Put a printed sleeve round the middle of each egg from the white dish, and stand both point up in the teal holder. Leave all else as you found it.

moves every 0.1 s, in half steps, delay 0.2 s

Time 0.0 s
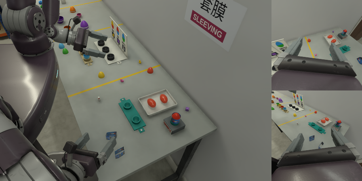C548 R475649332537531588592472471094e470567266 L469633438593535508501518402094e421551460

hold
B498501495
B493502483
R497498500 L497498500 B485505466
B478507450
B474509438
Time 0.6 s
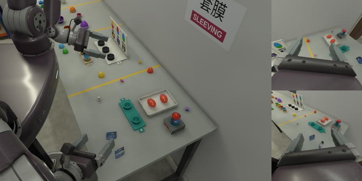C548 R473649330540531586591472468094e467567265 L471633436593535505498518402094e422551460

B472510432
B471511431
B472510434
B476509443
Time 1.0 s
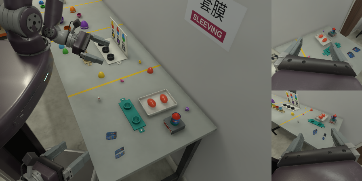C548 R455649320555531578584472453094e440567257 L471633425593535488481518404094e428550458

B482507456
B489504473
B495501489
hold
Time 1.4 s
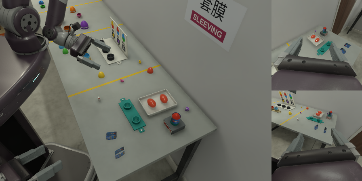C548 R439649315566531569575472441094e412567255 L471633416590535474467518408094e434550454

hold
hold
hold
L501500502508502501500
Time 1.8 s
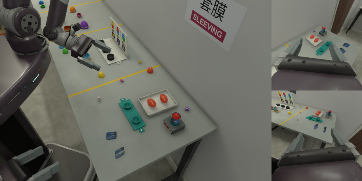C548 R439649314566531568575472440094e409567255 L471633415590535473466518408094e434550454

L508504501517504503500
L516506498525506504500
L522508499532506507500
L524510500536506509500
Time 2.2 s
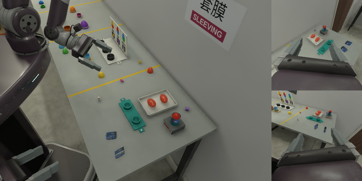C548 R438649315566531568575472440094e409567255 L472634415589538475464525410094e436549452

L524512503537506511500
L524512503537508511500
L526514502537508511500
L527514503535506512500
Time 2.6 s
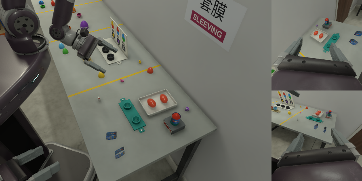C548 R438649314566531568575472440094e409567255 L478636415585550482457544421094e443543439

L528516502536506513500
L530516504536506513500
L531518503535506515500
L533518506536504516500
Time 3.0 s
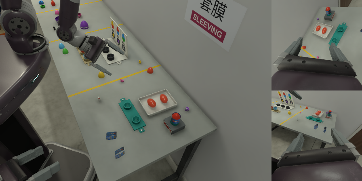C548 R438649314566531568575472440094e409567255 L484640415579560492449559437094e448537425

L537520503534504517500
L541522503534504520500
L544526503532504521500
L551530503529504524500
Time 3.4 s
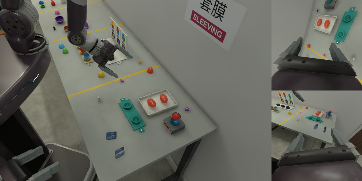C548 R438649314566531568575472440094e409567255 L492644416571570505440565455094e451535414

L559536500524504527500
L568542496515506531500
L574546494504506534460
L572546491490506531460
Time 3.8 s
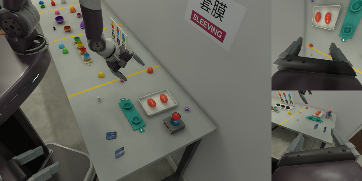C548 R438649314566531568575472440094e409567255 L504652416558579518427561469094e457537406

L568542489480506527468
L558538489472506522500
L550534491467506519500
L541528493465506517500
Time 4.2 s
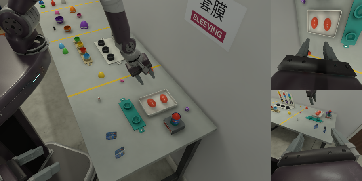C548 R439649314566531568575472440094e409567255 L519661413540591509414541469048e467544407

L536522489465508513500
L532520490463508509500
L530520491461508508500
L529520492460508506500
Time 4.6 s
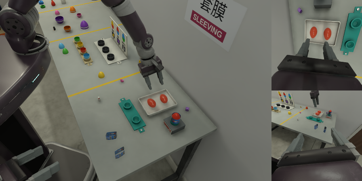C548 R438649314566531568575472440094e409567255 L528668410529594484409522466048e469557414

L524520493462508505500
L520518493462508505500
L518516495465508505500
L512514496471506504500
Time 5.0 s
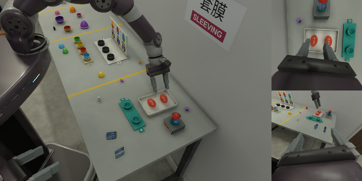C548 R439649314566531568575472440094e409567255 L534672408522588457406508468048e473570422

L507510500477504502500
L503504500
hold
hold
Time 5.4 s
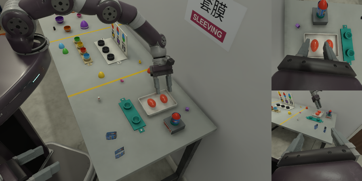C548 R439649314566531568575472440094e409567255 L537675407518578440404500472048e476584427

hold
hold
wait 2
L497498500
L497500500
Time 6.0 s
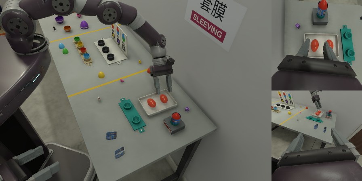C548 R439649314566531568575472440094e409567255 L537675407518578440404500471048e476585428

L500508500500498500500
L503520500
L503534500500498500500
L503542500
L503542500500498500500
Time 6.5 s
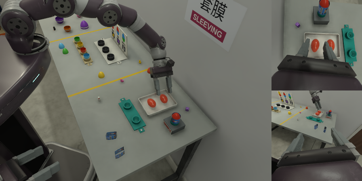C548 R438649314566531568575472440094e409567255 L538678407518578440404500471048e476587428

L500536500
L498524501
L497514500
L498506501
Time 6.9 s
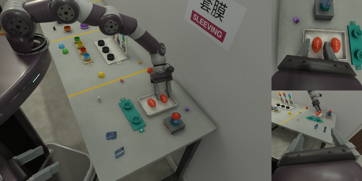C548 R439649314566531568575472440094e409567255 L539687407518578440405499470048e476597428

hold
hold
L497498500499500498486
hold
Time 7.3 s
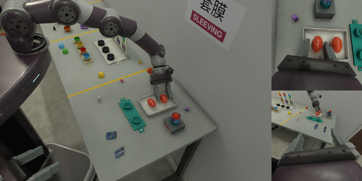C548 R438649314566531568575472440094e409567255 L538688407519578440405500470048e476599428

hold
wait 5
L497496500
hold
hold
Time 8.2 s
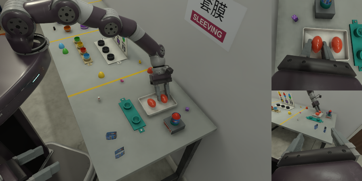C548 R438649314566531568575472440094e409567255 L538688407519577440405500470035e476599428

hold
L498482501
L498464501
L498448501500502497500
L496444498504506495500
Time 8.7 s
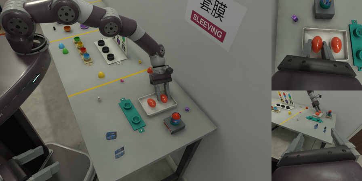C548 R439649314566531568575472440094e409567255 L538687407519577440405500470035e476598428

Re500500503 L495450496506514488500e502442496
L494462495507520483500
L491472494508524477500
L487478492509526474500
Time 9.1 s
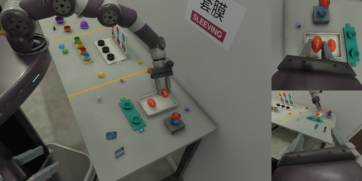C548 R438649314566531568575472440094e409567255 L538677407520578441404505474035e476586428

L488480489510526473500
L486482488512526475500
L485484489512526475500
L485484489509526474500
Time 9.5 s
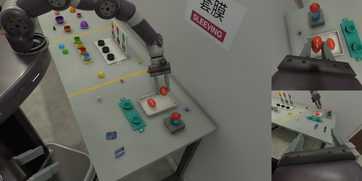C548 R439649314566531568575472440094e409567255 L536672405524578442403524492035e474578426

L484486487509528474500
L484486487512528475500
L485486486512526475500
L485488486509526474500
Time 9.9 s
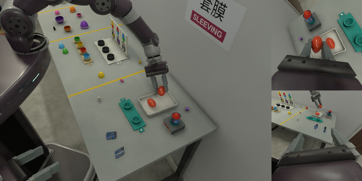C548 R438649314566531568575472440094e409567255 L534669402527578444410541513035e471573424

L484490487509526474500
L484490487510526473500
L482490485510526473500
L482490485510526473500
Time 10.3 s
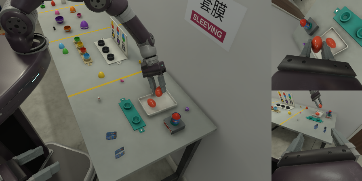C548 R438649314566531568575472440094e409567255 L531667400531577444423555533035e468570422

L482492485510526476500
L482492485510526476500
L482494485510528473500
L482494485510528473500
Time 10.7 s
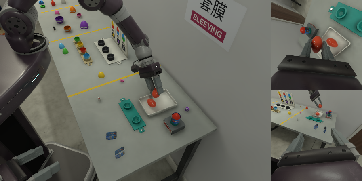C548 R438649314566531568575472440094e409567255 L528665396535575444443565550035e464569420

L481494484510526473500
L481494484509526474500
L481496484509526474500
L481496484510526473500
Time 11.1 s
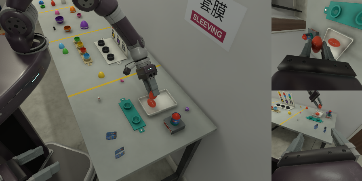C548 R438649314566531568575472440094e409567255 L524664393538572443467569565035e459568419

L482496485510526473500
L480498485512526475500
L481498484512526475500
L482498485510526473500
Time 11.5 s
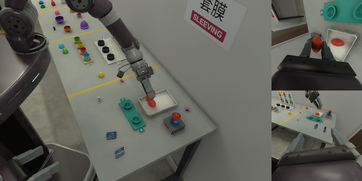C548 R438649314566531568575472440094e409567255 L521664390541569441493567574035e455569417

L482498485509526474500
L480502485509526474500
L481502484510526473500
L480502485510526473500
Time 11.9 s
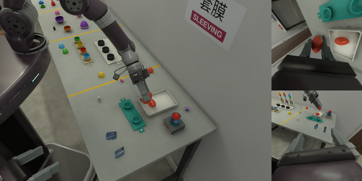C548 R438649314566531568575472440094e409567255 L517664386542567438519560578035e451570416

L481502487510526473500
L482502485510526473500
L481506484512526475500
L482506485512526475500
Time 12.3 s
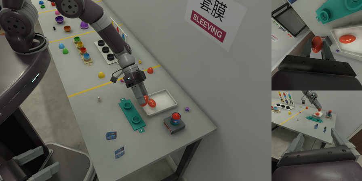C548 R438649314566531568575472440094e409567255 L514664383543563435545547576035e448572415

L481508487509526474500
L482508488509526474500
L484510487510526473500
L485512489510526473500
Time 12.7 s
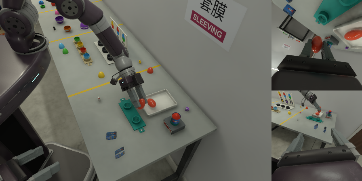C548 R438649314566531568575472440094e409567255 L510666380541561432566531568035e448573414

L485512489512526475500
L487514492510524476500
L490512492508520480500
L492510496505514487500
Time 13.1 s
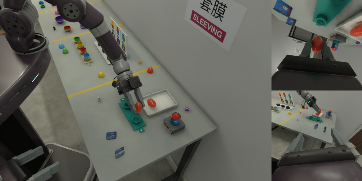C548 R438649314566531568575472440094e409567255 L507669377540559429582512556035e449576414

L494502499504508492500
L496500501
hold
hold
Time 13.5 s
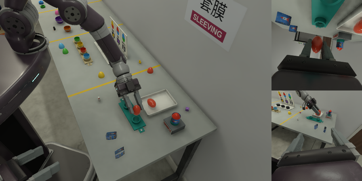C548 R439649314566531568575472440094e409567255 L506671376538558428588501547035e449578414

hold
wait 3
L500510500499500498500e511508502
L500522500e521516502
L502534499499502498500
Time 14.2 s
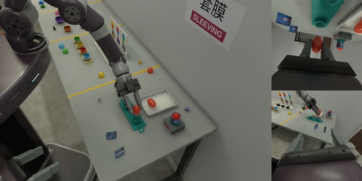C548 R438649314566531568575472440094e409567255 L506671376538558428588500547035e449578414

L500542500e524534503
L500540500
L498530501
L498518501
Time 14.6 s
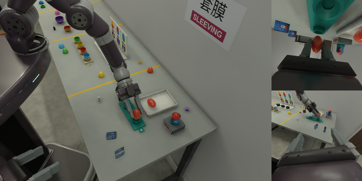C548 R439649314566531568575472440094e409567255 L506679375537557427589500546035e454583415

L498512501
hold
hold
hold
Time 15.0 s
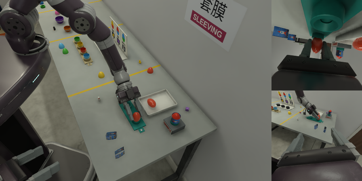C548 R438649314566531568575472440094e409567255 L506683375538557427589500546035e455588415

L500502500500500500513
hold
L500500500
hold
L496490505
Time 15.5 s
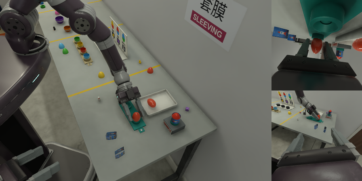C548 R438649314566531568575472440094e409567255 L506684375537557427589500545048e455588415

L492482510
L490468517e496470512
L487456524
L495450531501498502500
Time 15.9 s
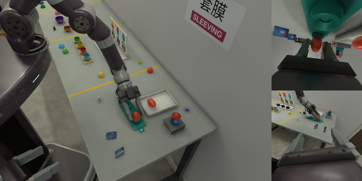C548 R438649314566531568575472440094e409567255 L506682376538557427589500546048e455586415

L508456539502498503500
L529466545505498504500
L551482555509496506500
L565498557513496508500e535496519
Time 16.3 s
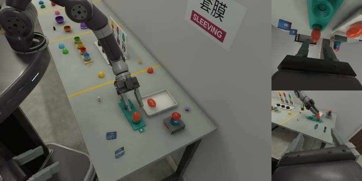C548 R438649314566531568575472440094e409567255 L505673382538558428588500547048e453577419

L568510558513494508500e541506520
L559516549512494506500e540510518
L545516539511496505500
L527512525
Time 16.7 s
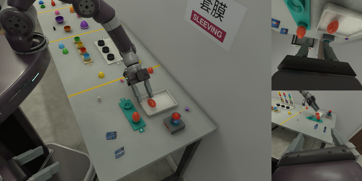C548 R439649314566531568575472440094e409567255 L517672394537565434587501549048e459576423

L511506512503498500500
hold
hold
hold
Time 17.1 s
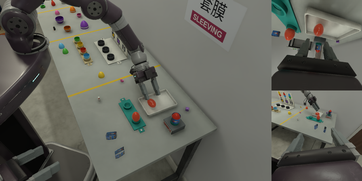C548 R439649314566531568575472440094e409567255 L524675400536569437586501551048e464579425

hold
hold
hold
L497508500
L496520501502500499500
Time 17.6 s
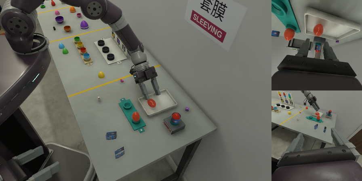C548 R438649314566531568575472440094e409567255 L524675400537569438586501551048e464579425

L496534501
L497540502
L497542502500498500500
L497536502
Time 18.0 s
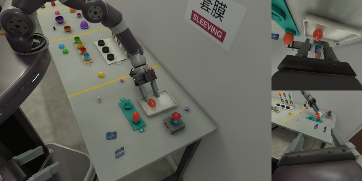C548 R438649314566531568575472440094e409567255 L524680399537570438586500551048e464582425

L498524501
L497514500
hold
hold
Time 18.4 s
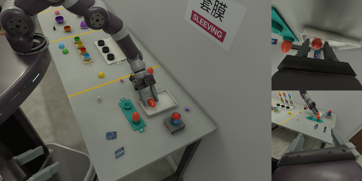C548 R439649314566531568575472440094e409567255 L524687400537569438586500552048e464589425

L498498501
L498498501500500500485
hold
hold
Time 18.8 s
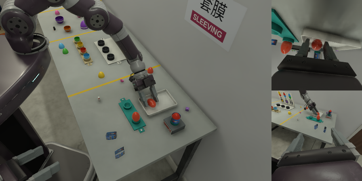C548 R438649314566531568575472440094e409567255 L523688400537570439586500552048e464590425

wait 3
L498482501
L497466500
L497450500500498503500
L496446498497494507500
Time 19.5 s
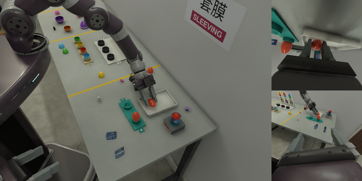C548 R439649314566531568575472440094e409567255 L523687400537570439586500552035e464589425

L496456498495486513500
L493472500491480519500
L490484500490478524500
L490488500490476527500
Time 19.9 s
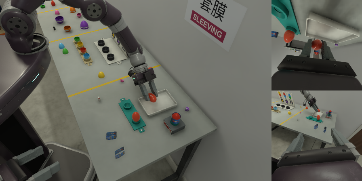C548 R438649314566531568575472440094e409567255 L523677399537570440582505556035e463579425

L489490498490474527500
L487492499490474527500
L487492499488474525500
L486492498488474525500
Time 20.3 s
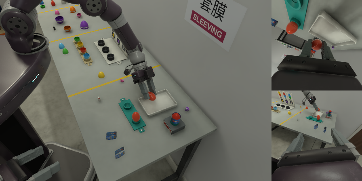C548 R439649314566531568575472440094e409567255 L521675399535573441569523569035e464575424

L486494498490474527500
L486494498490476527500
L486494498490476527500
L486494498490474527500
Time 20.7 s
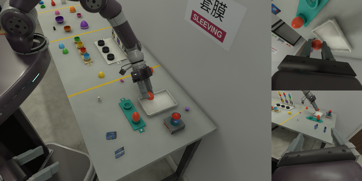C548 R438649314566531568575472440094e409567255 L519673399532574441548541578035e464572424

L484494499490474527500
L484494499490474527500
L486494498490474527500
L485496496490474527500
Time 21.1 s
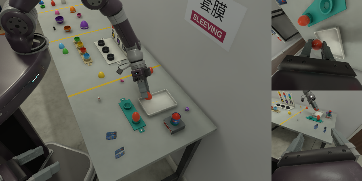C548 R438649314566531568575472440094e409567255 L516673398529576441524554581035e465569424

L485496496488474525500
L485496496488474525500
L486494498490474527500
L483496497490474527500
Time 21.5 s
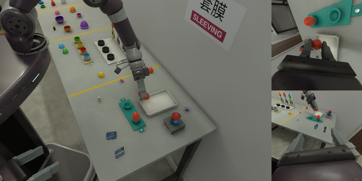C548 R438649314566531568575472440094e409567255 L513672398526576440497562578035e466567424

L486496498490474527500
L483496497490474527500
L486496498488474525500
L483496497488474525500
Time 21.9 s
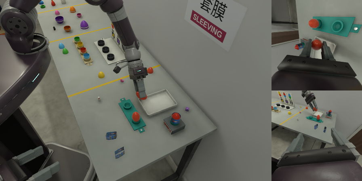C548 R438649314566531568575472440094e409567255 L510671397522576439470565570035e467565425

L483496497490476527500
L486496498490476527500
L486498498490474527500
L486498498488474525500
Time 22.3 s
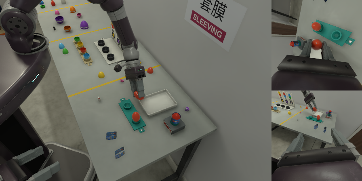C548 R438649314566531568575472440094e409567255 L507671396520575437446562557035e467564425

L485498496488474525500
L485498496490474527500
L485496496490474527500
L485498496490474527500
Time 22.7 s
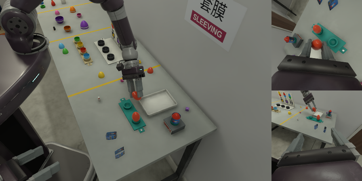C548 R438649314566531568575472440094e409567255 L505671395517574435426553540035e468564426

L485498496490474527500
L486498498490474527500
L486498498488474525500
L486500498488474525500
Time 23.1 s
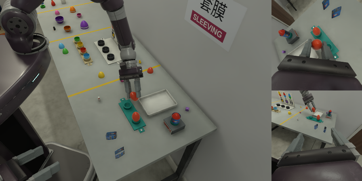C548 R438649314566531568575472440094e409567255 L502671395516572432410539521035e469564427

L486502498490474527500
L486502498490474527500
L488502496490474524500
L488502496490476524500
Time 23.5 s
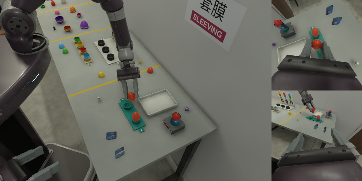C548 R438649314566531568575472440094e409567255 L499671394515570430402522500035e469565428

L489502498492480520500
L492502499493486515500
L494500499496492508500
hold
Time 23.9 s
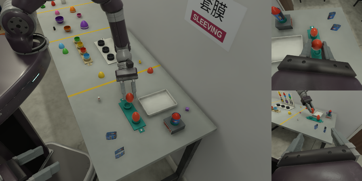C548 R438649314566531568575472440094e409567255 L497672393516567428402504482035e469566430

hold
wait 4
L495508506501500502500
L491520511
L488534514501498502500
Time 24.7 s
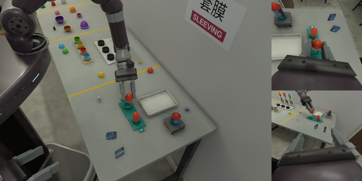C548 R438649314566531568575472440094e409567255 L497672393516567427402500479035e469567430

L489540512
L491540509
L496534505
L498522501
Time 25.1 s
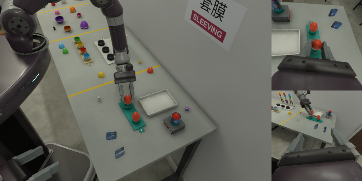C548 R438649314566531568575472440094e409567255 L495678395516567428403499478035e470572432

L498512501
L497506500
hold
hold
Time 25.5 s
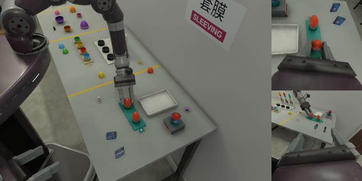C548 R438649314566531568575472440094e409567255 L495684396516567428402499478035e470577433

hold
L498500501500500500513
hold
hold
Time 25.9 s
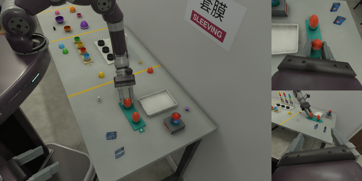C548 R438649314566531568575472440094e409567255 L495684396516567428403499478035e470578433

hold
L498490504
L495478511
L494464519500500500514
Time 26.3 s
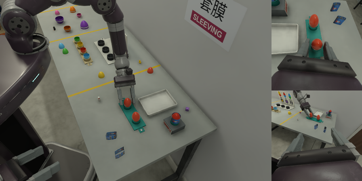C548 R439649314566531568575472440094e409567255 L495684396516567428402499478048e470578433

L491450526
L489440515
L484438492503502500500
L480446461506504501500
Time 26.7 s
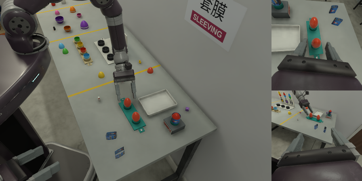C548 R439649314566531568575472440094e409567255 L494677400516567428403499478062e468571435

L476458431506504501500
L471472410506504501500
L470486401506504501500
L469498400507504503500
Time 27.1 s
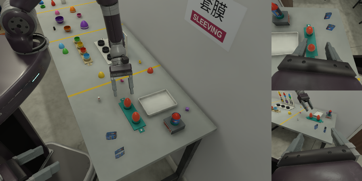C548 R438649315566531568575472440094e409567255 L490667393515570430402500479062e466559429

L470508401506504501500
L470520406506504501500e501510411
L472534412507504500500e505520413
Re502500499 L477540428506504501500e501530426
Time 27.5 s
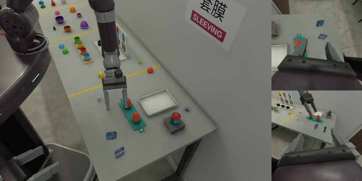C548 R438649314566531568575472440094e409567255 L484666372512573433402500481062e465555411

L483538448504502499500
L488528469
L494512487500502500500
hold
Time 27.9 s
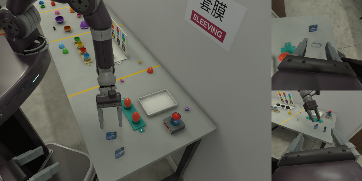C548 R438649314566531568575472440094e409567255 L480673356510577436401500484062e465561395

L501500502500500500500
hold
hold
hold
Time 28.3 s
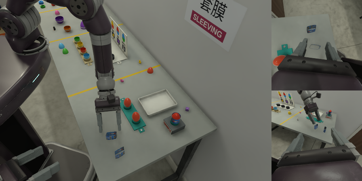C548 R438649314566531568575472440094e409567255 L479675354510577437401500485062e465562393

hold
hold
hold
L500498503
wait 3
L500510503
L500522503
L498534501499498498500
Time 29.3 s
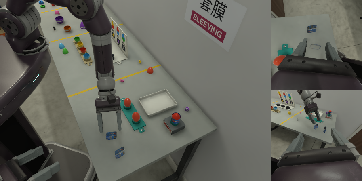C548 R438649314566531568575472440094e409567255 L479675355510577437401500484062e465562394

L500542500
L498542501
L498534501
L498524501
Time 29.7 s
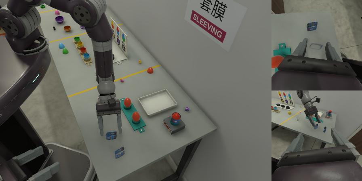C548 R438649314566531568575472440094e409567255 L480682354510576436401500484062e467569393

L498514501
L498506501
hold
hold
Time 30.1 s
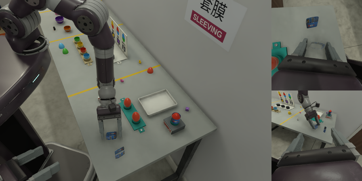C548 R438649314566531568575472440094e409567255 L479688354510576436401500484062e468575393

L500498503500500500476
hold
hold
hold
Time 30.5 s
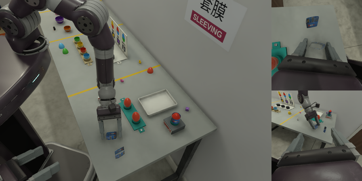C548 R438649314566531568575472440094e409567255 L480688354511576436401500484048e468575393

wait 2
L498484501
L498468501
L505448504500498500500
L511438509500496500500
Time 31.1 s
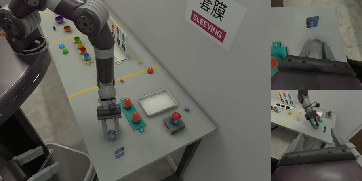C548 R438649314566531568575472440094e409567255 L479687354511577437401500484038e467574393

L528434522500490500500
L544438535498484501500
L562448549498478501500
L575460557500476500500
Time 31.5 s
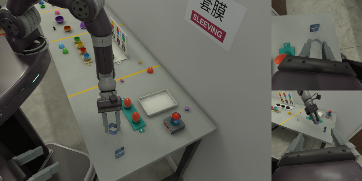C548 R438649314566531568575472440094e409567255 L482675356513577437402500480038e465563395

L577474561500476500500
L576486559500476500500
L562496549500480500500
L545502537502486499500
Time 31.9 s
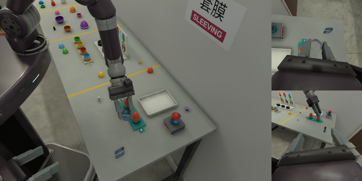C548 R438649314566531568575472440094e409567255 L497667368523576440407500464038e466556404

L524504520502492499500
hold
L498498501
hold
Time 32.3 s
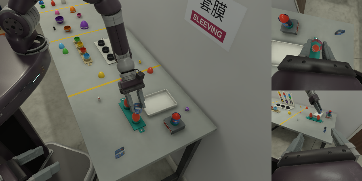C548 R439649314566531568575472440094e409567255 L507667375529577443411500455038e468557409

hold
hold
hold
L494510502
L488522504
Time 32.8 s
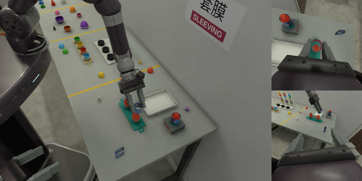C548 R438649314566531568575472440094e409567255 L507667375530577443411500454038e468557409

L488532504
L492538503500498500500
L496538501
L498530501
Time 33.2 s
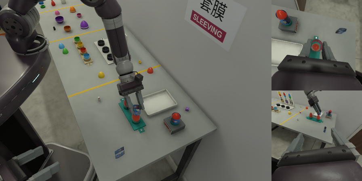C548 R438649314566531568575472440094e409567255 L506671376529577443411500454038e469560409

L498522501
L497514502500500500508
L497506502
L498500501
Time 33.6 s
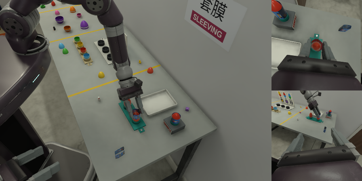C548 R438649314566531568575472440094e409567255 L505678376530577443411500454038e471567409

hold
L500496500
L500484500
L499468498
L499460498
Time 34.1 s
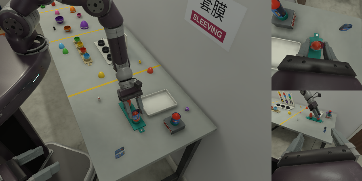C548 R438649314566531568575472440094e409567255 L505679376530577443411500454046e471568409

L499462498
L500474500
hold
hold
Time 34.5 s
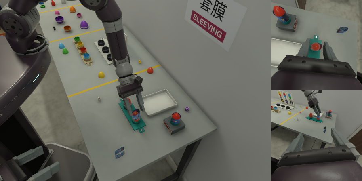C548 R438649314566531568575472440094e409567255 L505672375530577443411500454046e469561409

L498500501500500500484
hold
hold
hold
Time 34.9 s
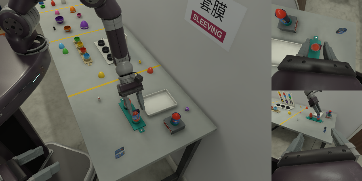C548 R439649314566531568575472440094e409567255 L506671375530577443411500454045e469560409

hold
L498504501
L498510501
L498516501
L498520501
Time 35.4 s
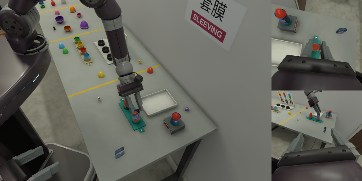C548 R438649314566531568575472440094e409567255 L506671375530577443411500454030e469560408

L498518501
L498514501
hold
L498502501
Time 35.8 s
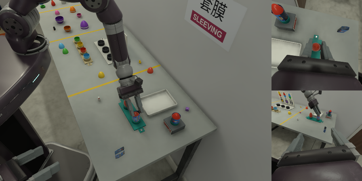C548 R438649314566531568575472440094e409567255 L506675375529577443411500454030e470564409

hold
hold
hold
L496484505
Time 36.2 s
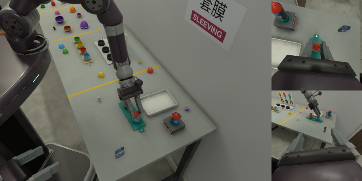C548 R438649314566531568575472440094e409567255 L506677375530577443411500454030e470565409

L495470506500500500532
L491456504
L485452496
L479462473497498500500
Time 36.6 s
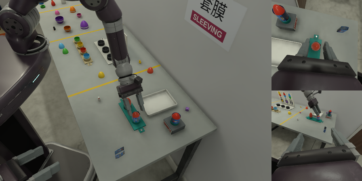C548 R439649314566531568575472440094e409567255 L505673376530577443412500453062e469562409

L475478447497496500500
L471494425499494498500
L468504413499494498500e484502426
L464510408496492498500
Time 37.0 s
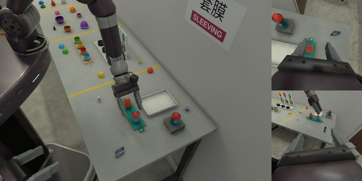C548 R438649314566531568575472440094e409567255 L501666369531576443413500452062e465555405

L464514408496492498500
L465520412496494498500
L468522420499494498500
L474522435499494498500
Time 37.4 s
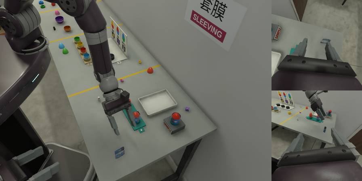C548 R438649314566531568575472440094e409567255 L494669349535575444415500447062e461557389

L482520454
L491512477
hold
hold
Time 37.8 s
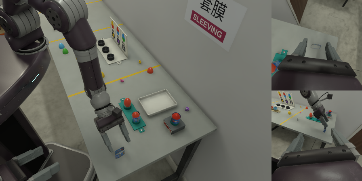C548 R438649314566531568575472440094e409567255 L489674336538575445417500444062e456562376

L498498504
hold
L498498501
hold
hold
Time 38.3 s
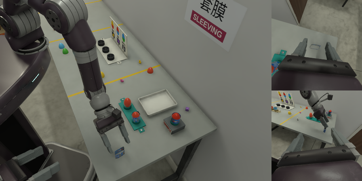C548 R438649314566531568575472440094e409567255 L489674336537574445417500444062e456563376

hold
L500510500
L502524499498498501500
L502538499
L503544500
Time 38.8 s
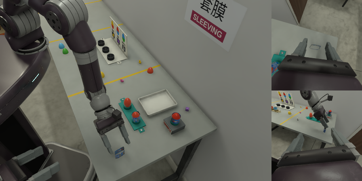C548 R438649314566531568575472440094e409567255 L489675336537574445417500444062e456564375

L501544502
L500538503
L498526501
L498516501
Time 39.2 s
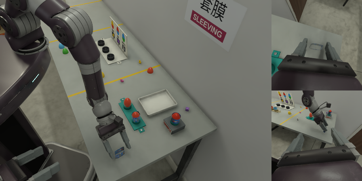C548 R438649314566531568575472440094e409567255 L490685335537574444417499444062e458572374

hold
L500500503
L500498503500500500476
hold
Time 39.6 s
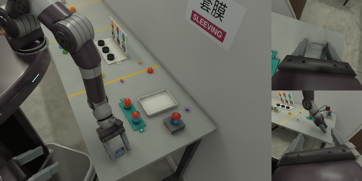C548 R438649314566531568575472440094e409567255 L490688335537574444417499444062e458577374

hold
hold
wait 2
L497484502
L498466504
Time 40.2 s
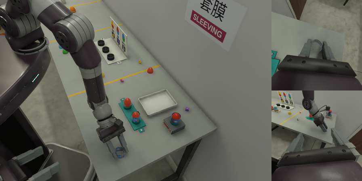C548 R438649314566531568575472440094e409567255 L490688335537574444417499444038e458577374

L498448511
L501438522500498500500
L503438547500496500500
L505446570500494500500
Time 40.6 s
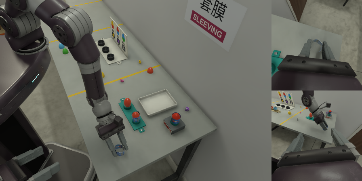C548 R438649314566531568575472440094e409567255 L490682336538574445418499443038e458571375

L509458589500494500500
L510468601500494500500
L512476607500494500500
L511482610500492500500
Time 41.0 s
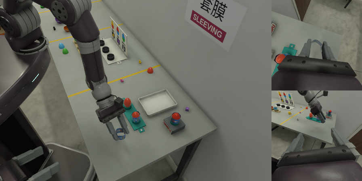C548 R438649314566531568575472440094e409567255 L491671349540574446420500440038e458559385

L511486610500492500500
L510490608500492500500
L510494608500494500500
L509500604502494499500
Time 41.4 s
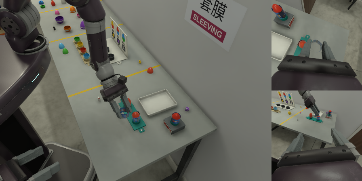C548 R438649314566531568575472440094e409567255 L494666371543574448423500436038e460555402

L508504585502494499500
L505506563
L503504535500498500500
L502502513500498500500
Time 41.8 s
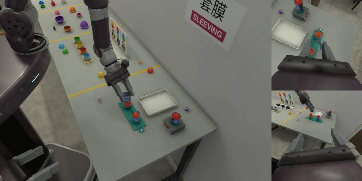C548 R438649314566531568575472440094e409567255 L496666391545574450426500433038e461555419

L498500501
L497498500
hold
hold
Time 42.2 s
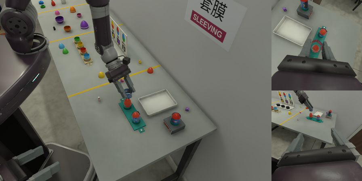C548 R439649314566531568575472440094e409567255 L497667396546574450426500432038e461556423

hold
L497510500
L496522501
L496534501
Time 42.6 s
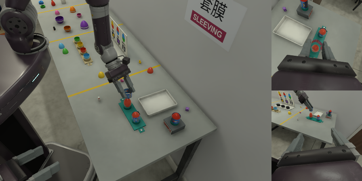C548 R438649314566531568575472440094e409567255 L496667396546574451426500432038e461556422

L496538501501500502500
L496534501
L496528501
L498520501
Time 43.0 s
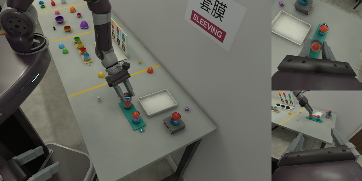C548 R439649314566531568575472440094e409567255 L496674396545574451426500432038e463562423

L498514501500500500508
hold
L498498501
L498482501
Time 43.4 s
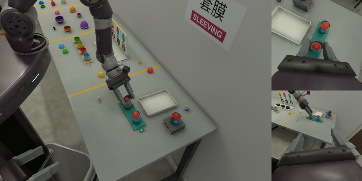C548 R438649314566531568575472440094e409567255 L496679396545575451426499433046e464566423

L498468501
L498460501
L498462501
L498476501
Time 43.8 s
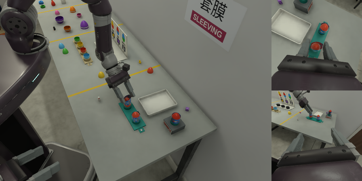C548 R438649314566531568575472440094e409567255 L496675396545575451426500432046e463564423

hold
hold
L499498498499500498484
hold
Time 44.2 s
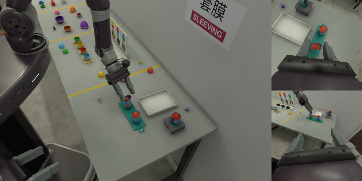C548 R438649314566531568575472440094e409567255 L496671396545575451426500432046e461559423

L498498501
hold
L498500501
L498504501
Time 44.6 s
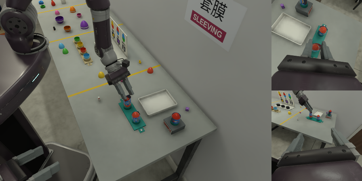C548 R438649314566531568575472440094e409567255 L496670396545574450426500432030e461559423

L498510501
L498516501
L497520500
L497518500
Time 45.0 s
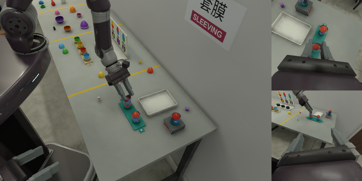C548 R438649314566531568575472440094e409567255 L496672396545574450426500432030e462560423

L498514501
hold
L498502501
hold
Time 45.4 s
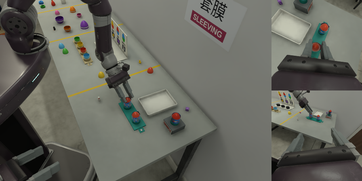C548 R438649314566531568575472440094e409567255 L496676396545574450426500432031e463564423

hold
hold
L495482503
Re498500501 L493466507e496466505
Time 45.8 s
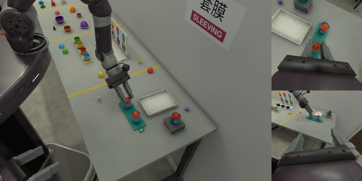C548 R438649314566531568575472440094e409567255 L496676396545574450426500432030e463564423

L486446515
L479432522500500500540
L468422535500500500540
L460416543500500500535
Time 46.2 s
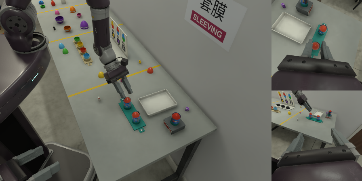C548 R439649314566531568575472440094e409567255 L494668398545574451426500432031e462558424

L453416548
L452420551
L460434543
L469450532
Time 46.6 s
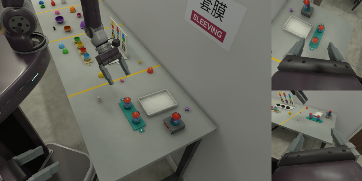C548 R438649314566531568575472440094e409567255 L486651407546574451427501432080e451542430

L483472517
hold
hold
hold
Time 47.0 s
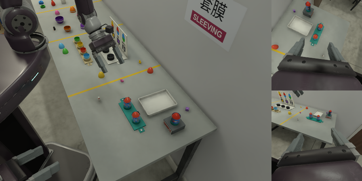C548 R438649314566531568575472440094e409567255 L480642413546574451427500432080e442532433

hold
hold
hold
hold
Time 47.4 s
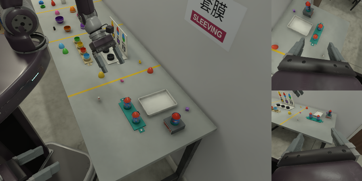C548 R438649314566531568575472440094e409567255 L480642412545574451427500432080e442532434

hold
hold
hold
hold
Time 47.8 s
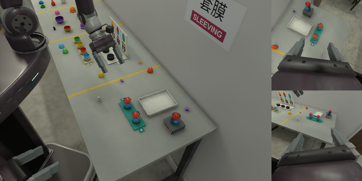C548 R438649314566531568575472440094e409567255 L480642412545574451427500432080e442532434

hold
hold
hold
hold
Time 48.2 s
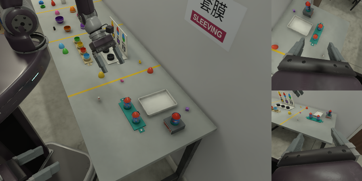C548 R438649314566531568575472440094e409567255 L480642412545574451427500432080e442532434

done
